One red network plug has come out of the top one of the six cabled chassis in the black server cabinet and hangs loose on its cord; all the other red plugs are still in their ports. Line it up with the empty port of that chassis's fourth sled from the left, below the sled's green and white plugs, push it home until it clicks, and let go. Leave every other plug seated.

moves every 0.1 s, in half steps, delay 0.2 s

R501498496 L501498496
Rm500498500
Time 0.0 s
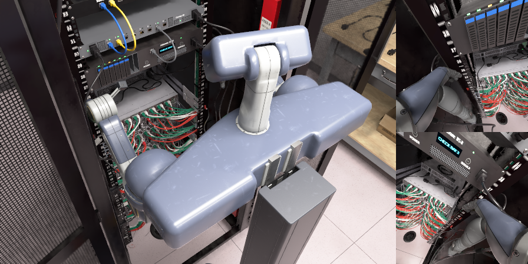C548 R523714521487599503445490583096t515488623i521606624m504606625r487607622l472604602e594716464 L426715462512595529581508442096t515512623i521394624m504394625r487393622l472396602e468729389

Ri498500500m500481499r500489501l500498501 L499500498
R499498498i496500500m500456485r500458494l502476507 L499500498
Ri495500500m502446462r502437467l506446496
Rm502461457r503452448l507440467
Ri498500500m502484471l504464455
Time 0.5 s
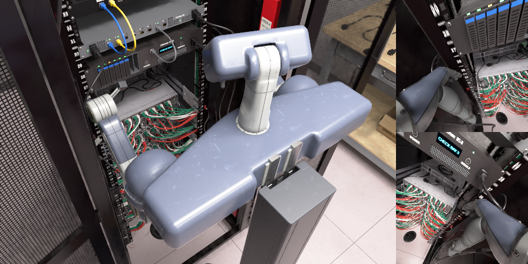C548 R523714521487599502445491583085t515488623i518605624m504570616r487574619l473587608e594716464 L426716462512595529581508442096t515512623i521394624m504394625r487393622l472396602e468729389

Rl501491466
Rm500499494l500501486
Rm500500495r500500495l500501494
Re492504500
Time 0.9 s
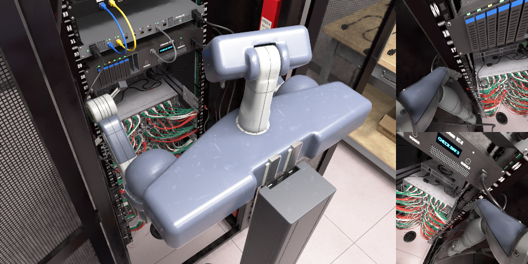C548 R523714521487599502445490583072t515488623i515605624m506543579r490540571l478538563e594716464 L426716462512595529581508442096t515512623i521394624m504394625r487393622l472396602e468729389

Rr500500498e480512497
Rr500500499e473516494
R497500495502500501500t500506502i500494502e473516492 L505500497
R493502488504500501500t500512502i500489502e485516487 L518506501502502501500
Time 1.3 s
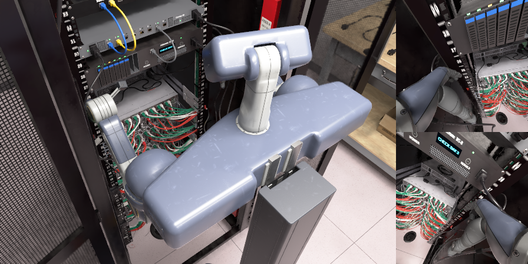C548 R523714521487599502445491583072t515488623i515606624m506543574r490540567l478539559e590718463 L426716462512595529581508442096t515512623i521394624m504394625r487393622l472396602e468729389

R489506480505500504500t500511501i500488501 L537514502501506502500
R483512472509500507500t500511500i500489500 L556522501501508504500
R476514466510500509500t500509499i500490499 L573528500505512505500
R472516461512500510500t500510500i500489500 L585534495506520508500
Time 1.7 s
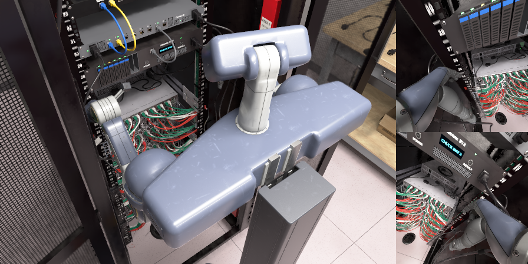C548 R521716519484599506445487583053t515500625i515593626m506543574r490540566l478539559e588723458 L432718463512595530579509439096t515512623i521394624m504394625r487393622l472396602e472732385

R467518455514500510500t500511500i500488500 L587536485505526512500
R465516453513500512500t500511500i500488500 L582536475507528512500
R467514453513498512500t500510500i500488500 L573534469507530512500
R467514453515498513500t500509500i500495500 L563528462506532514500
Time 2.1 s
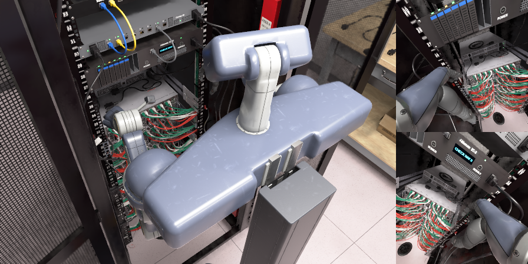C548 R514719511477596515447475581033t515513625i515578626m506543574r490540566l478539559e584732446 L450725461510594532567517428096t515512623i521394624m504394625r487393622l472396602e480738370

R468514451515500513500t500508500i500495500 L554524457508532515500
R470510450513500512500t500506499i500491498r500500499l501500500 L546522455509532513500
R470506450513500512500t500501500i500498500r500501500 L538520453507532512500
R470504450515500513500t500506499i500494499 L534518452507532512500
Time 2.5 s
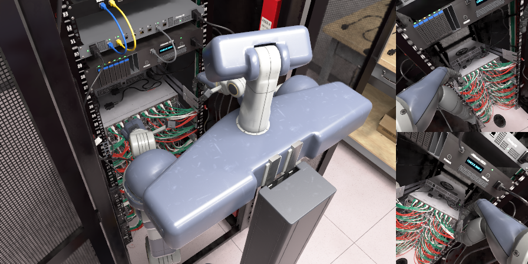C548 R507722501468591525449461577017t515524625i516569626m506543574r490540566l478539559e578738426 L463732452507593535546528416096t515512623i521394624m504394625r487393622l472396602e485739349

R473500449515500513500t501516496i502486496m500500497r500500498l500500498 L531516449506532514500
R477494448513500512500t499500500i500502500m500500501r500499500l500500501 L527514447506532514500
R482488447513498512500t500494501i499508502m500500501r500500501l500500501e461476387 L525514447507532512500
R487480449514498510500e472470399 L522514446509532513500
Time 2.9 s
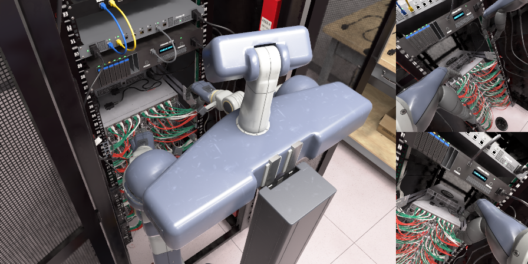C548 R500723491460585535454449572000t516535622i517557623m506543572r490540565l479539558e568738401 L470736442507592538521536409096t515512623i521394624m504394625r487393622l472396602e491736332

R492476454510500509500t500497501 L519512447508530515500
R498474464507500506500 L515508454505526512500
R503476474505500505500 L512506466504520509500
R502482484 L508504479502514507500
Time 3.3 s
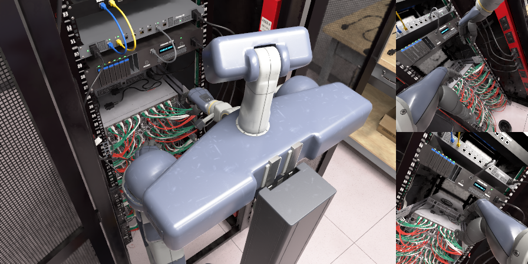C548 R497717480454578542457439566015t515526625i515567626m506543574r490540566l479539560e564732383 L475738429507590543493543410096t515512623i521394624m504394625r487393622l472396602e495729318

R502490492e507500498 L506502487501508502500
R502496499500500500500e507502504
Re504502501
L502500501500500500500
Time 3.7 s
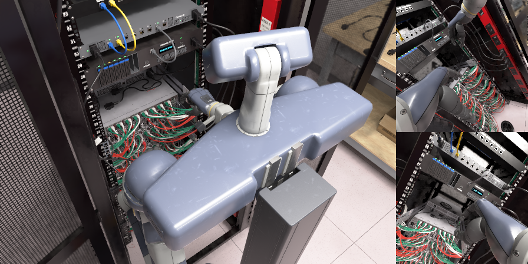C548 R497714478452577543458437566014t515526625i515567626m506543574r490540566l479539560e565731381 L475739426507590544486544411096t515512623i521394624m504394625r487393622l472396602e496727314

hold
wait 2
R503498497 L503500497
hold
L502498499
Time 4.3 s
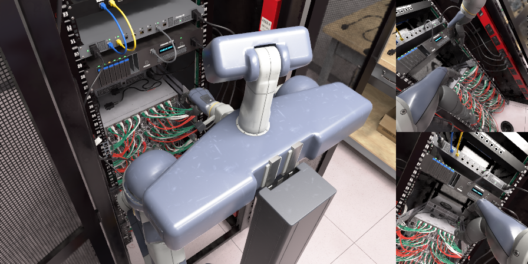C548 R497714478453577543458437566014t515526625i515567626m506543574r490540566l479539560e565731381 L476739426507590544486544411096t515512623i521394624m504394625r487393622l472396602e496727314

hold
hold
hold
R500508500e502510501 L502508499e494508498
R502522499e502524501 L502522499e494524498
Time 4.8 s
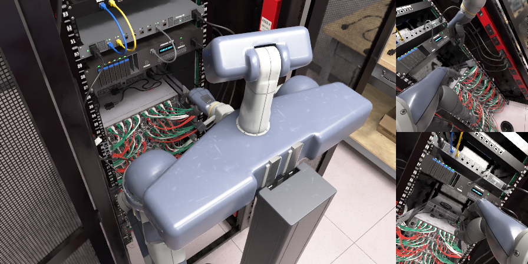C548 R497714478453577543458437566014t515526625i515567626m506543574r490540566l479539560e565731381 L476739426507590544486544411096t515512623i521394624m504394625r487393622l472396602e496727314

R502534499e500536500 L501534498e498538499
R501536498e500540500 L500536500e499540502
R500528500e500532500 L502528501e499532502
R502514501e500516500 L502514499e500516500
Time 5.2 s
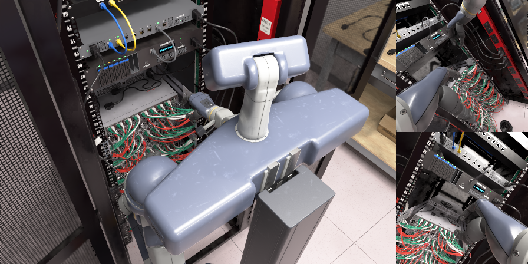C548 R497722478453577543458437566014t515526625i515567626m506543574r490540566l479539560e566738381 L476747426507590544486544411096t515512623i521394624m504394625r487393622l472396602e495733313

hold
hold
hold
hold
Re509504505
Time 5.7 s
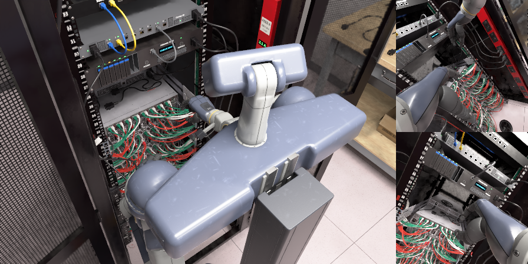C548 R497723478453577543458437566014t515526625i515567626m506543574r490540566l479539560e565740381 L476748426507590544486544411096t515512623i521394624m504394625r487393622l472396602e495735313

Re524510519
Re534514528
Re533514530 L502500501
Re531512530
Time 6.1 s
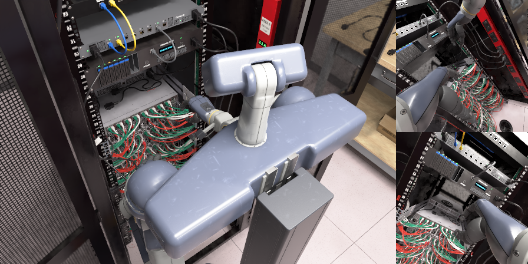C548 R497723478452577543458437566014t515526625i515567626m506543574r490540566l479539560e570741385 L476748426507590544486544411096t515512623i521394624m504394625r487393622l472396602e495735313

Re527510528
Re526508526
Re524508525
Re520506524
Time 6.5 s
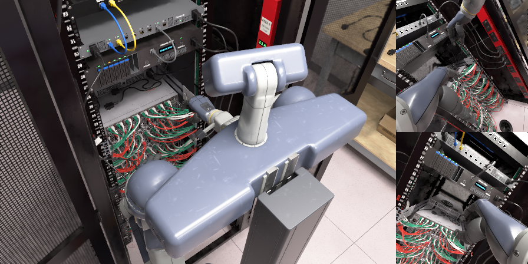C548 R497723478452577543458437566014t515526625i515567626m506543574r490540566l479539560e576744391 L476748426507590544486544411096t515512623i521394624m504394625r487393622l472396602e495735313

Re519506522
Re517504519
hold
hold
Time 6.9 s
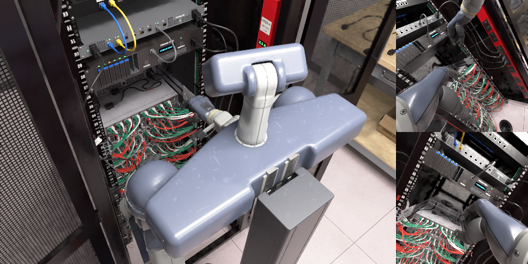C548 R497723478452577543458437566014t515526625i515567626m506543574r490540566l479539560e580745396 L476748426507590544486544411096t515512623i521394624m504394625r487393622l472396602e495735313

hold
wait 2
R502506499e502508501 L502506499e500508500
R502514499e502514501 L502514499e500516500
R501518498e500522500 L501520498e499522502
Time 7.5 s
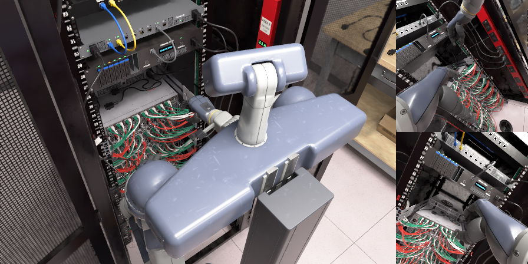C548 R497723478452577543458437566014t515526625i515567626m506543574r490540566l479539560e581745396 L476748426507590544486544411096t515512623i521394624m504394625r487393622l472396602e495736313

R500524500e500526500 L500524500e499528502
R500530500e500532500 L500530500e499534502
R501536498e501536498 L501536498e500538500
R502542499e503538497 L502542499e501538498
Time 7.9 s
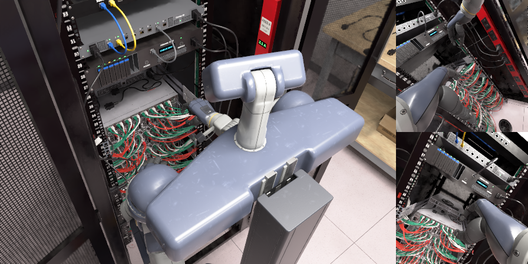C548 R497728478453577543458437566014t515526625i515567626m506543574r490540566l479539560e581751396 L476753426507590543486544411096t515512623i521394624m504394625r487393622l472396602e495741313

R502548499e504538493 L502548499e499538496
R501548498e504538493 L501548498e499540498
R501544498e503540497 L501544498e500540500
R500538500e500540500 L500538500e499542502
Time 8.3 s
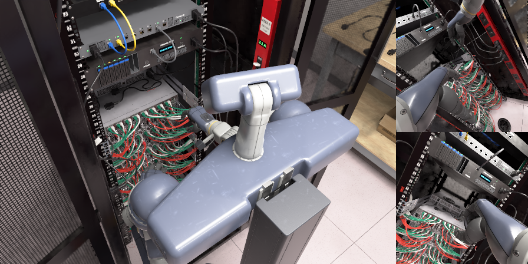C548 R497738478453577543458437566014t515526625i515567626m506543574r490540566l479539560e581759395 L476763426507590543486544411096t515512623i521394624m504394625r487393622l472396602e495750313

R502536501e500540500 L502536501e499540502
R502538499e500538500 L502538499e500540500
R501540498e502540499 L501540498e500540500
R501536498e499540502 L501538498e499540502
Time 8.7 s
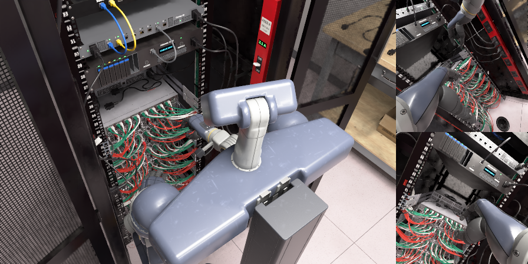C548 R497749478452577543458437566014t515526625i515567626m506543574r490540566l479539560e581768395 L476773426507590543486544411096t515512623i521394624m504394625r487393622l472396602e495759313

R502538501e500540500 L500538500e500540500
R502538501e500540500 L502538501e500540500
R501540498e501540498 L502540499e500540500
R501538498e500540500 L501538498e500540500
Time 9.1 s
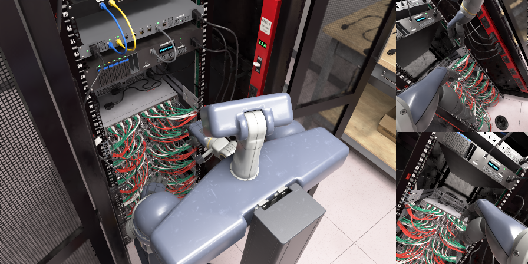C548 R497756478453577543458437566014t515526625i515567626m506543574r490540566l479539560e581777395 L476781426507590544486544411096t515512623i521394624m504394625r487393622l472396602e495768313

R502538499e502540501 L501538498e499540502
R502538501e499540502 L502538501e499542502
R500540500e501540498 L502540501e500540500
R500536500e500540500 L501536498e500540500
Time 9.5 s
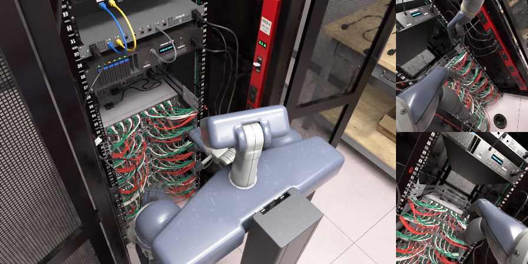C548 R497765478452577543458437566014t515526625i515567626m506543574r490540566l479539560e581786395 L476790426507590544486544411096t515512623i521394624m504394625r487393622l472396602e495776313

R501540498e502538499 L501540498e500540500
R501540498e502540499 L501540498e500540500
R502540499e500540500 L501540498e500540500
R502536501e499542502 L500538500e499542502
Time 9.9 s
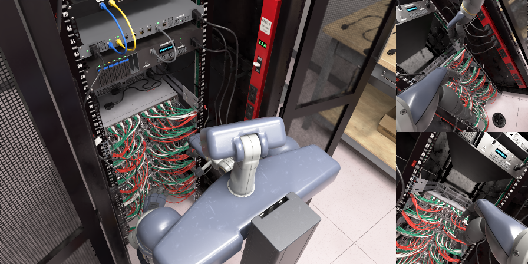C548 R497774478452577543458437566014t515526625i515567626m506543574r490540566l479539560e581795395 L476799426507590543486544411096t515512623i521394624m504394625r487393622l472396602e495785313

R500536500e499540502 L502538501e499542502
R501536498e500540500 L502536501e500540500
R502542499e503538497 L501540498e498540499
R502540499e501540498 L501540498e500540500
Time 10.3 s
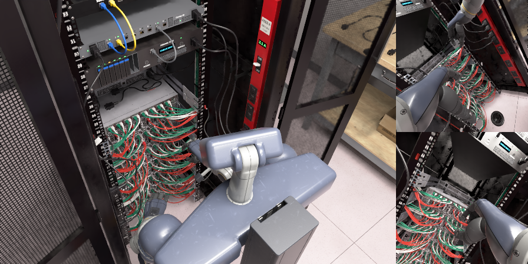C548 R497783478452577543458437566014t515526625i515567626m506543574r490540566l479539560e581804395 L476808426507590544486544411096t515512623i521394624m504394625r487393622l472396602e495794313

R500540500e500540500 L501540498e500540500
R500538500e500540500 L500538500e500540500
R501538498e501540498 L502540501e500540500
R501540498e501540498 L502540499e500540500
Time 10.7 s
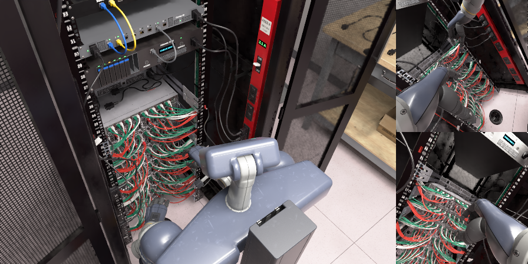C548 R497792478452577543458437566014t515526625i515567626m506543574r490540566l479539560e581812395 L476817426507590544486544411096t515512623i521394624m504394625r487393622l472396602e495803313

R500540500e502540501 L501540498e500540500
R500538500e502540501 L500538500e500540500
R502536499e500540500 L500536500e499540502
R502538499e501540498 L501538498e500540500
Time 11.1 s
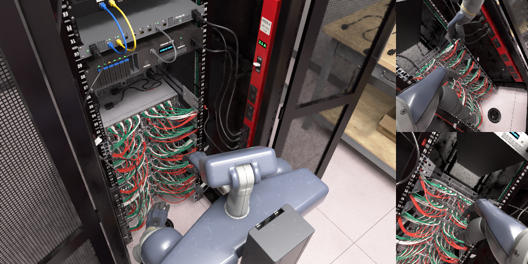C548 R497801478452577543458437566014t515526625i515567626m506543574r490540566l479539560e581821395 L476826426507590544486544411096t515512623i521394624m504394625r487393622l472396602e495812313

R500540500e500540500 L501538498e500540500
R500538500e499540502 L502538501e500540500
R501536498e499540502 L502538501e499540502
R501538498e500540500 L501538498e500540500
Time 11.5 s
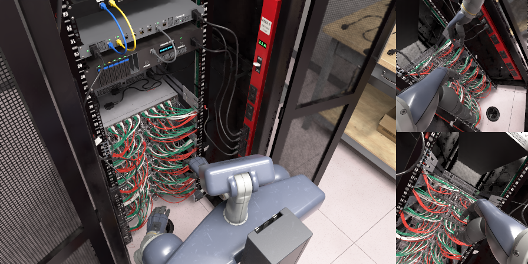C548 R497809478452577543458437566014t515526625i515567626m506543574r490540566l479539560e581830395 L476834426507590544486544411096t515512623i521394624m504394625r487393622l472396602e495821313

R502538501e500540500 L501538498e500540500
R502534501e499540504 L500536500e499542502
R501528498e498542508 L502530501e499542504
R501524498e498536508 L502522499e499536504
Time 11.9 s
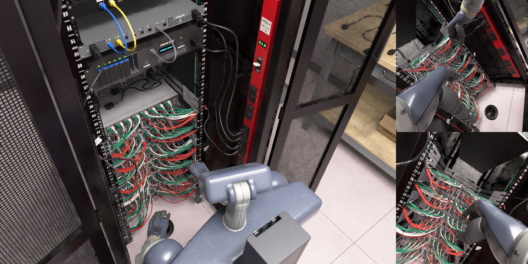C548 R497818478453577543458437566014t515526625i515567626m506543574r490540566l479539560e581839395 L476843426507590544486544411096t515512623i521394624m504394625r487393622l472396602e495830313

R500518500e499524504 L501516498e499524502
R500510500e500510500 L500510500e499512502
Re501502498 Le500504500
hold
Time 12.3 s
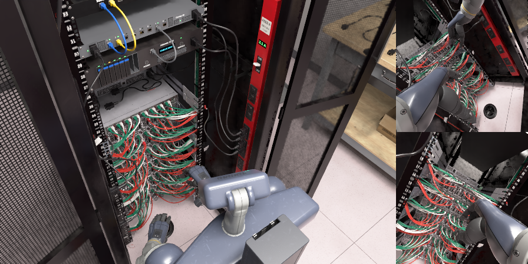C548 R497823478452577543458437566014t515526625i515567626m506543574r490540566l479539560e581845397 L476847426507590544486544411096t515512623i521394624m504394625r487393622l472396602e495835314

hold
R502506499e501504498 L501506498
R502518501e501518498 L501518498e500518500
R500532500e501532498 L500534500e500532500
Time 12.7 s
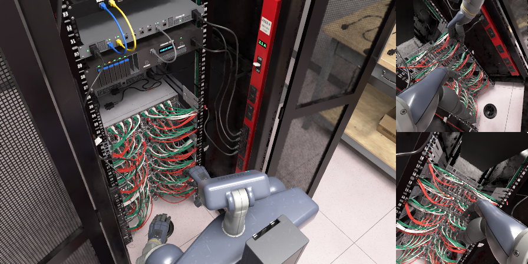C548 R497823478453577543458437566014t515526625i515567626m506543574r490540566l479539560e581845396 L476848426507590544486544411096t515512623i521394624m504394625r487393622l472396602e495836313

R500544500e504538495 L500544500e499538498
R501548498e504538493 L501546498e499538498
R501542498e502540499 L502542499e500540500
R501528498e498542508 L502528501e501542504
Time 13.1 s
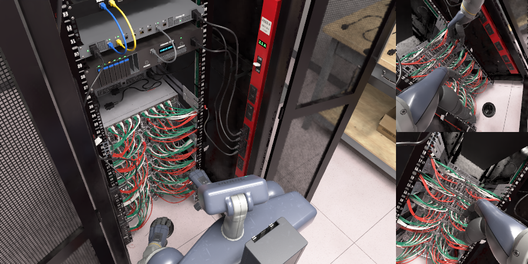C548 R497834478453577543458437566014t515526625i515567626m506543574r490540566l479539560e581853395 L476858426507590543486544411096t515512623i521394624m504394625r487393622l472396602e495843313

Re496524507 L500510500
R502500501
hold
hold
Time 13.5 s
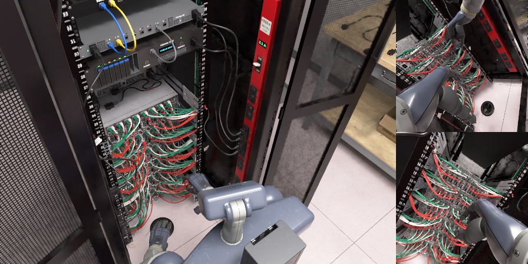C548 R497836478452577543458437566014t515526625i515567626m506543574r490540566l479539560e581858397 L476860426507590544486544411096t515512623i521394624m504394625r487393622l472396602e495848314

hold
R490494507501504502500
R479488517503506503500
R465480528503510505500
R454476537502512507500
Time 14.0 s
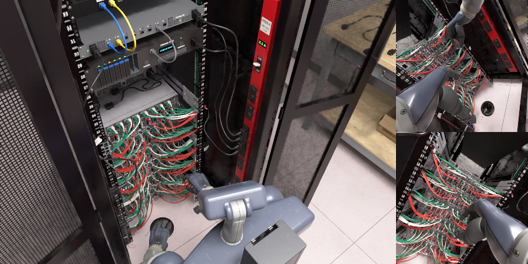C548 R495835479452576544460436566014t515526625i515567626m506543574r490540566l479539560e579859400 L476861426507590544486544411096t515512623i521394624m504394625r487393622l472396602e495848313

R445470547502514509500
R440466552504516509500
R437466555504516509500
R436468557504516509500
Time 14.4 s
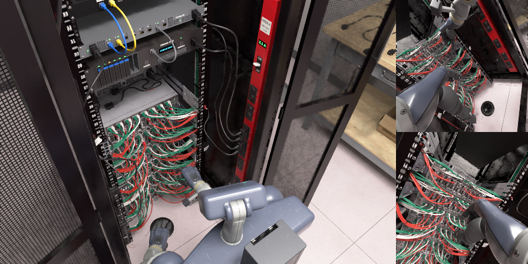C548 R485829489453573550470433568014t515526625i515567626m506543574r490540566l479539560e569861422 L476861426507590544486544411096t515512623i521394624m504394625r487393622l472396602e495848313

R438470557502514507500
R440474558502512507500
R444478559503510505500
R449482554503508505500
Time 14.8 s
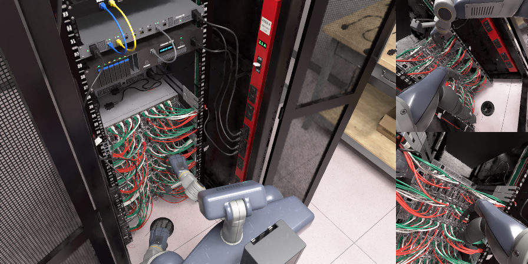C548 R471822502455569557482431570014t515526625i515567626m506543574r490540566l479539560e556856441 L476861426507590543486544411096t515512623i521394624m504394625r487393622l472396602e495848313

R460488547
R469494535501502502500
R480496526
R489498516
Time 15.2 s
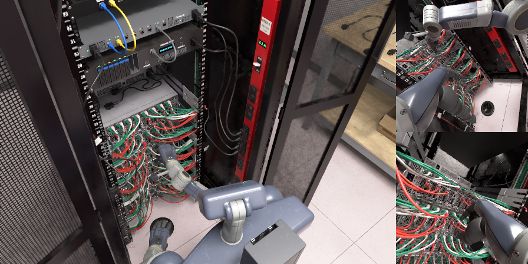C548 R460819515456567560488429570014t515526625i515567626m506543574r490540566l479539560e548850449 L476861426507590544486544411096t515512623i521394624m504394625r487393622l472396602e495848313

R495500509
R497500503
R500498500
hold
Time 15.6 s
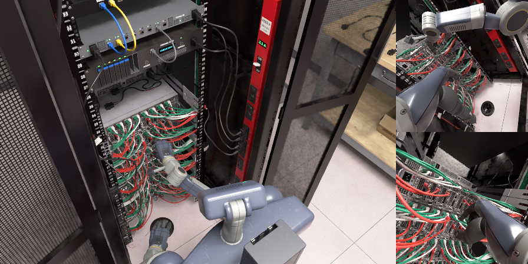C548 R458819518456567560488429570014t515526625i515567626m506543574r490540566l479539560e546849450 L476861426507590544486544411096t515512623i521394624m504394625r487393622l472396602e495848313

hold
hold
R500500500503500503500
R498502499509500507500
R498506499513502512500
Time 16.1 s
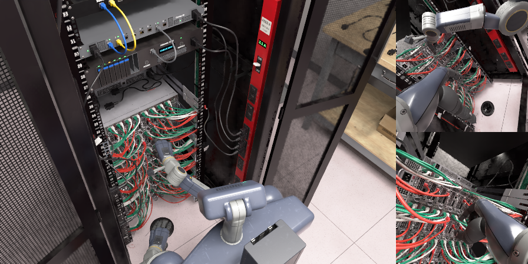C548 R458819518456566561489428569014t515526625i515567626m506543574r490540566l479539560e547849450 L476861426507590544486544411096t515512623i521394624m504394625r487393622l472396602e495848313

R496506501516502517500
R494506500519500520500
R494510500521500521500
R493510502521502522500
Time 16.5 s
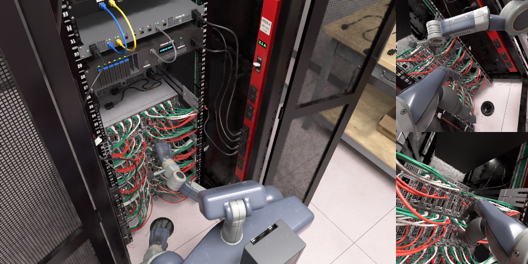C548 R456820518450552569498420560014t515526625i515567626m506543574r490540566l479539560e549852446 L476861426507590544486544411096t515512623i521394624m504394625r487393622l472396602e495848313

R491510504523502523500
R489508503521500521500
R491508504519500520500
R492504506516500517500
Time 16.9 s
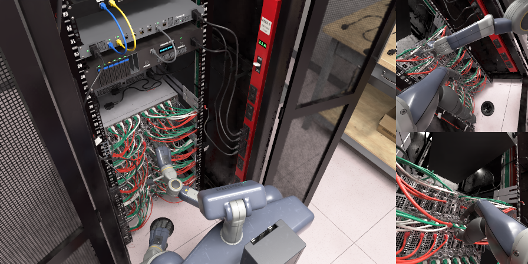C548 R454822519444532576511412546014t515526625i515567626m506543574r490540566l479539560e551853445 L476861426507590544486544411096t515512623i521394624m504394625r487393622l472396602e495848313

R492504506511500511500
R495502505508500508500
R497500503505500505500
R497500503
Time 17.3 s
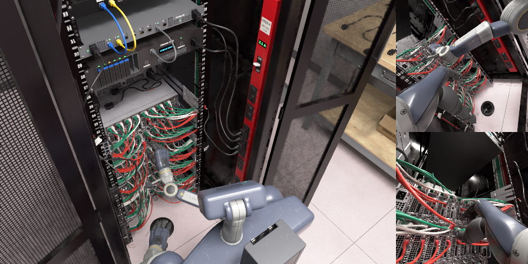C548 R452823521441519579520409537014t515526625i515567626m506543574r490540566l479539560e550851447 L476861426507590544486544411096t515512623i521394624m504394625r487393622l472396602e495848313

hold
hold
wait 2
R502498501
hold
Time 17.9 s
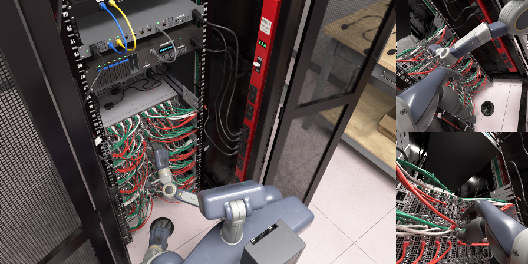C548 R451823521441518579520409536014t515526625i515567626m506543574r490540566l479539560e549851448 L476861426507590544486544411096t515512623i521394624m504394625r487393622l472396602e495848313

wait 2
R497500503502502501500
R493500509501502502500
R487502515499502502500
R484504520499502502500
R484504520
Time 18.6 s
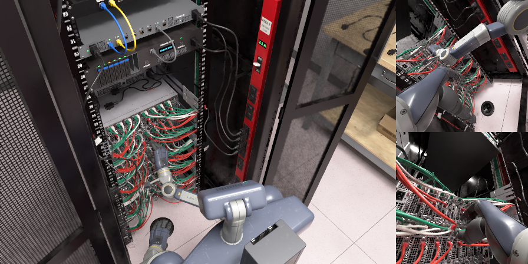C548 R449823524442517579522409536014t515526625i515567626m506543574r490540566l479539560e547849450 L476861426507590544486544411096t515512623i521394624m504394625r487393622l472396602e495848313

R484504518
R490502514500502500500
R496500507
R499500504
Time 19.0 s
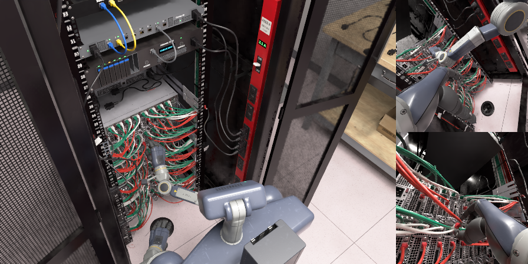C548 R446824528442517580523409535014t515526625i515567626m506543574r490540566l479539560e543846453 L476861426507590544486544411096t515512623i521394624m504394625r487393622l472396602e495848313

R500498500
hold
Rt500506500i500495500
Rt500507500i500494500
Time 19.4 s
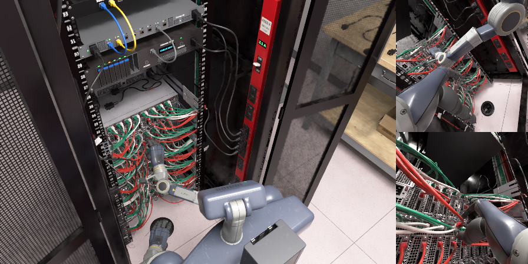C548 R446824528443517580523409535014t515526625i515567626m506543574r490540566l479539560e543846453 L476861426507590544486544411096t515512623i521394624m504394625r487393622l472396602e495848313

Rt500506500i500494500
Rt500505500i501494500
Rt500505500i501494500
Rt500503500
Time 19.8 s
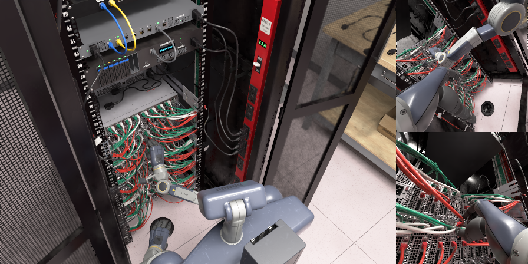C548 R446824528443517580523409535004t515533625i516561626m506543574r490540566l479539560e543846453 L476861426507590544486544411096t515512623i521394624m504394625r487393622l472396602e495848313

Rt501515495i502485494m500500499r500500498l500500499
Rt503529486i505471485m500500497r500500497l500500497
Rt506539478i508463477l501500497
Rm500500497r500500497
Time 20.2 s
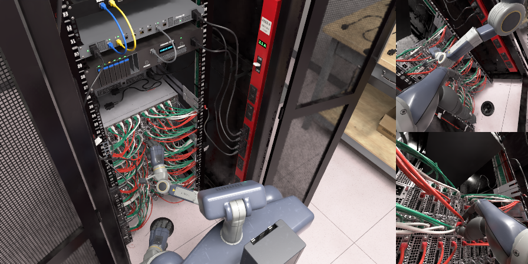C548 R446824528443517580523409535000t515535625i516558625m506543573r490540565l479539558e543846453 L476861426507590544486544411096t515512623i521394624m504394625r487393622l472396602e495848313

Rt506538479i508463478m500500497r500500497l501501497
Rm500500497
Rm500500497r500500497l500500498
Rm500500497l500500498
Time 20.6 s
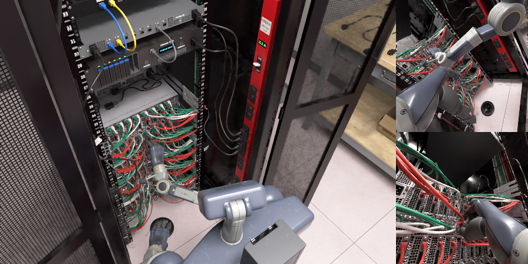C548 R446824528443517580523409535000t515536624i516558625m506544569r491540561l479540555e543846453 L476861426507590544486544411096t515512623i521394624m504394625r487393622l472396602e495848313

R502490501503498497500m500500497r499500497l500500498
R503480503506496493500
R507470506510496488500m500500497r500501498l500501498
R508462508511496484500
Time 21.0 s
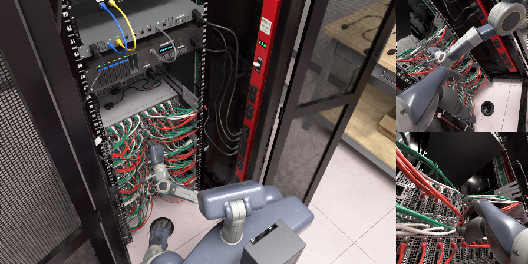C548 R446822529442517580520408534000t515536624i516558625m506544566r490540558l479540553e544846453 L476861426507590544486544411096t515512623i521394624m504394625r487393622l472396602e495848313

R507454510514494481500
R504448514516492480500t506537480m500501499r499501499l500501499
R503448518516492480500
R498452520514494481500
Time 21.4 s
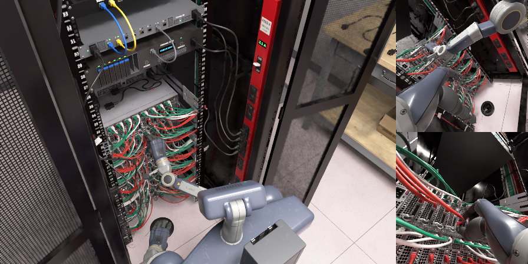C548 R447813531441517579505403525000t515536624i516558625m506544563r490541557l478541551e547845457 L476861426507590544486544411096t515512623i521394624m504394625r487393622l472396602e495848313

R493464523510496486500r500502499
R492474523507496491500
R493486517504498495500
R495492511
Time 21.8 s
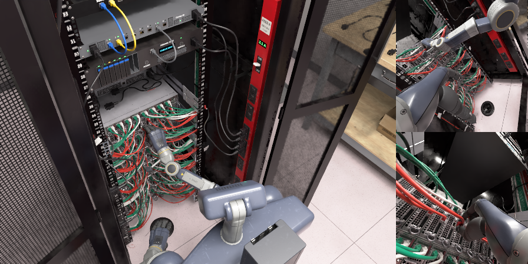C548 R446805536440518578493402517000t515536624i516558625m506545563r490543556l478542550e548841462 L476861426507590544486544411096t515512623i521394624m504394625r487393622l472396602e495848313

R496496505
R498498501
hold
hold
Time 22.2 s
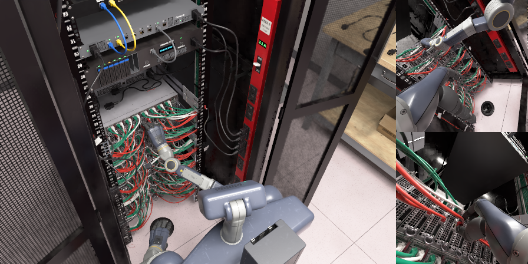C548 R445804538440518578492402517000t515536624i516558625m506545563r490543555l478542550e547840463 L476861426507590544486544411096t515512623i521394624m504394625r487393622l472396602e495848313

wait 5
R498498506
R495496509
R495496509
R498498508
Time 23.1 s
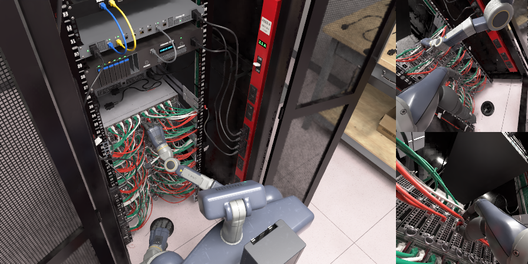C548 R444804539440518578492402517000t515536624i516558625m506545563r490543555l478542550e546839464 L476861426507590544486544411096t515512623i521394624m504394625r487393622l472396602e495848313

R498498508
R498496506
R499496502
R500496500
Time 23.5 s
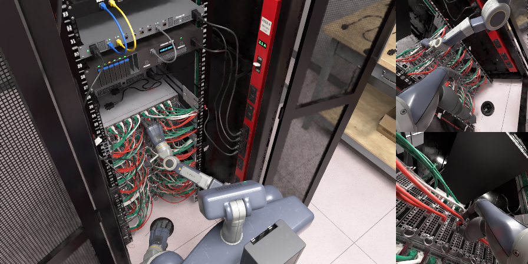C548 R443804541440518578492402517000t515536624i516558625m506545563r490543555l478542550e545837465 L476861426507590544486544411096t515512623i521394624m504394625r487393622l472396602e495848313

R499498502503500503500
R499498502507500506500
R501502502512500510500
R499506502517500513500
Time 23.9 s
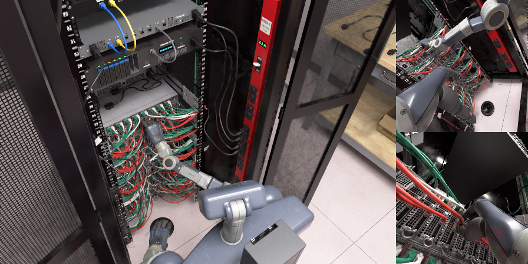C548 R443804542440516578494401515000t515536624i516558625m506545563r490543555l478542550e545836466 L476861426507590544486544411096t515512623i521394624m504394625r487393622l472396602e495848313

R499508502520500516500
R499510502519500514500
R499504502512500510500
hold
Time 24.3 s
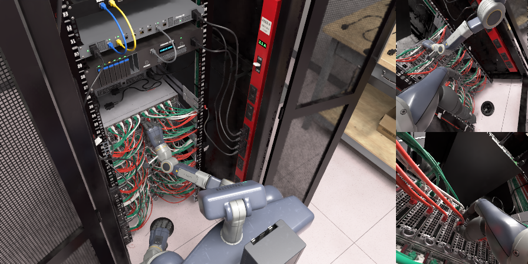C548 R443805542439500579503400503000t515536624i516558625m506545563r490543555l478542550e543832469 L476861426507590544486544411096t515512623i521394624m504394625r487393622l472396602e495848313

hold
hold
R498500506
R495500509
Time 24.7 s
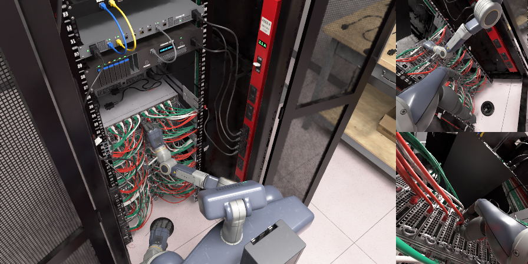C548 R443805542439496579506400499000t515536624i516558625m506545563r490543555l478542550e542832469 L476861426507590544486544411096t515512623i521394624m504394625r487393622l472396602e495848313

R493498510
R492498512
R492500514
R492500514
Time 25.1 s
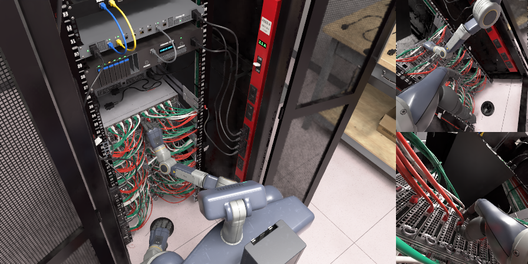C548 R442805543439496579506400499000t515536624i516558625m506545563r490543555l478542550e541830469 L476861426507590544486544411096t515512623i521394624m504394625r487393622l472396602e495848313

R492500514
R494500515
R494500513
hold
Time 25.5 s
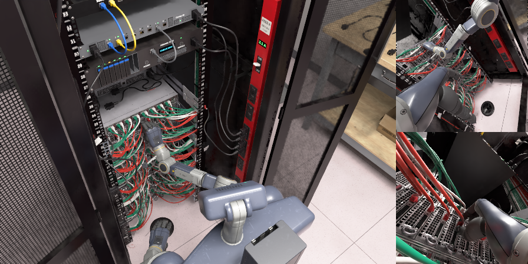C548 R441805544439495579506400499000t515537624i516558625m506545563r490543555l478542550e539829470 L476861426507590544486544411096t515512623i521394624m504394625r487393622l472396602e495848313

hold
R498500508
R501500502
R504500499
R505498495
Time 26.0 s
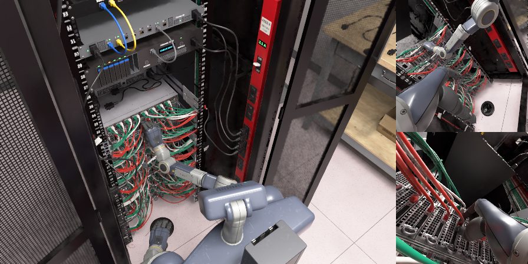C548 R441805544439496579506400499000t515537624i516558626m506545563r490543555l478542550e540829470 L476861426507590544486544411096t515512623i521394624m504394625r487393622l472396602e495848313

hold
hold
R503498497t504529487i506470485
Rt501511497i502489497
R502500499t500499500i500501500
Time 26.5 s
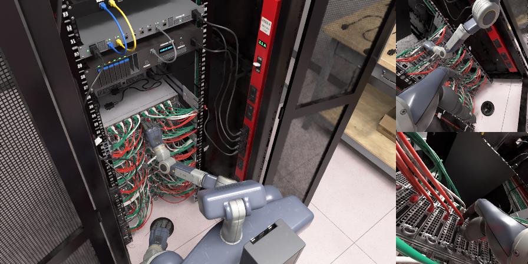C548 R441805543439496579506400499000t515536624i516558626m506545563r490543555l478542550e541830470 L476861426507590544486544411096t515512623i521394624m504394625r487393622l472396602e495848313

Rt500498500i499502500
Rt500497499i499503499
R502498499t500496499i499503499
R510498488t500492500i500508499m500498503r500498504l501498502
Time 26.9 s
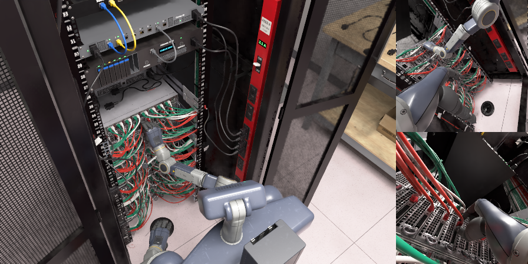C548 R442805543439496579506400499004t515534624i515561626m506545563r490543555l478542550e541830469 L476861426507590544486544411096t515512623i521394624m504394625r487393622l472396602e495848313

R520498474i500506500m500497505l500498505
R534498460497500497500m500500506r500498507l500499504
R544498446493498494500m500500506r500500504l500499505
R555498437490498493500r500500502
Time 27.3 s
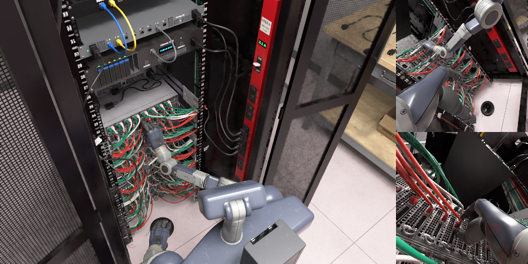C548 R444805540439497579505400500014t515527624i515568625m506542567r490541559l478540554e547836467 L476861426507590543486544411096t515512623i521394624m504394625r487393622l472396602e495848313

R562496434484498491500m500500504r500500502l501500504
R561492438480496488500r500500502l501500502e543564421
R557490445479496486500r500500502e526554416
R548492455479496486500m500501501r500500502
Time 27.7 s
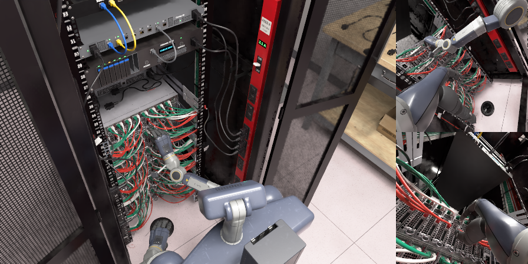C548 R458806525438512578497401513015t515526624i515568625m507543573r490541564l479539559e559850454 L476861426507590544486544411096t515512623i521394624m504394625r487393622l472396602e495848313

R539492465482498489500
R528494475486498490500r500499501
R519496485491498493500
R510498493495498496500
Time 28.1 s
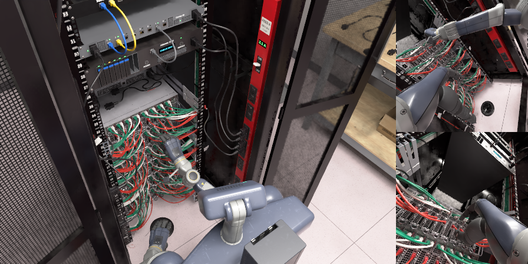C548 R466805517438526574489404525016t515526624i515568625m507544574r490541566l479539559e562856443 L476861426507590544486544411096t515512623i521394624m504394625r487393622l472396602e495848313

R503500497
hold
hold
hold
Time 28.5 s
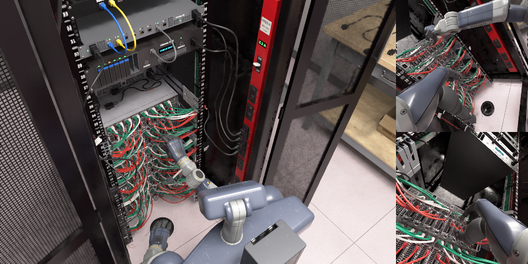C548 R468805515438531572487405529016t515526624i515568625m507544574r490540566l479539559e564856443 L476861426507590544486544411096t515512623i521394624m504394625r487393622l472396602e495848313

hold
hold
hold
hold
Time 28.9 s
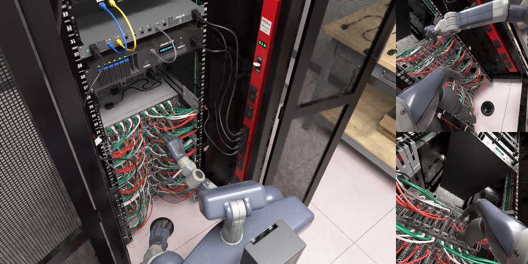C548 R468805515438531572487405529016t515526624i515568625m507544574r490540566l479539559e564856443 L476861426507590544486544411096t515512623i521394624m504394625r487393622l472396602e495848313

hold
hold
hold
hold
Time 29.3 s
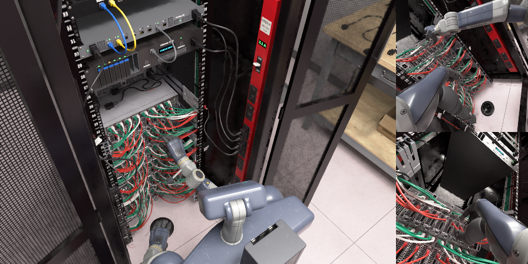C548 R468805515438531572487405529016t515526624i515568625m507544574r490540566l479539559e564856443 L476861426507590544486544411096t515512623i521394624m504394625r487393622l472396602e495848313

done
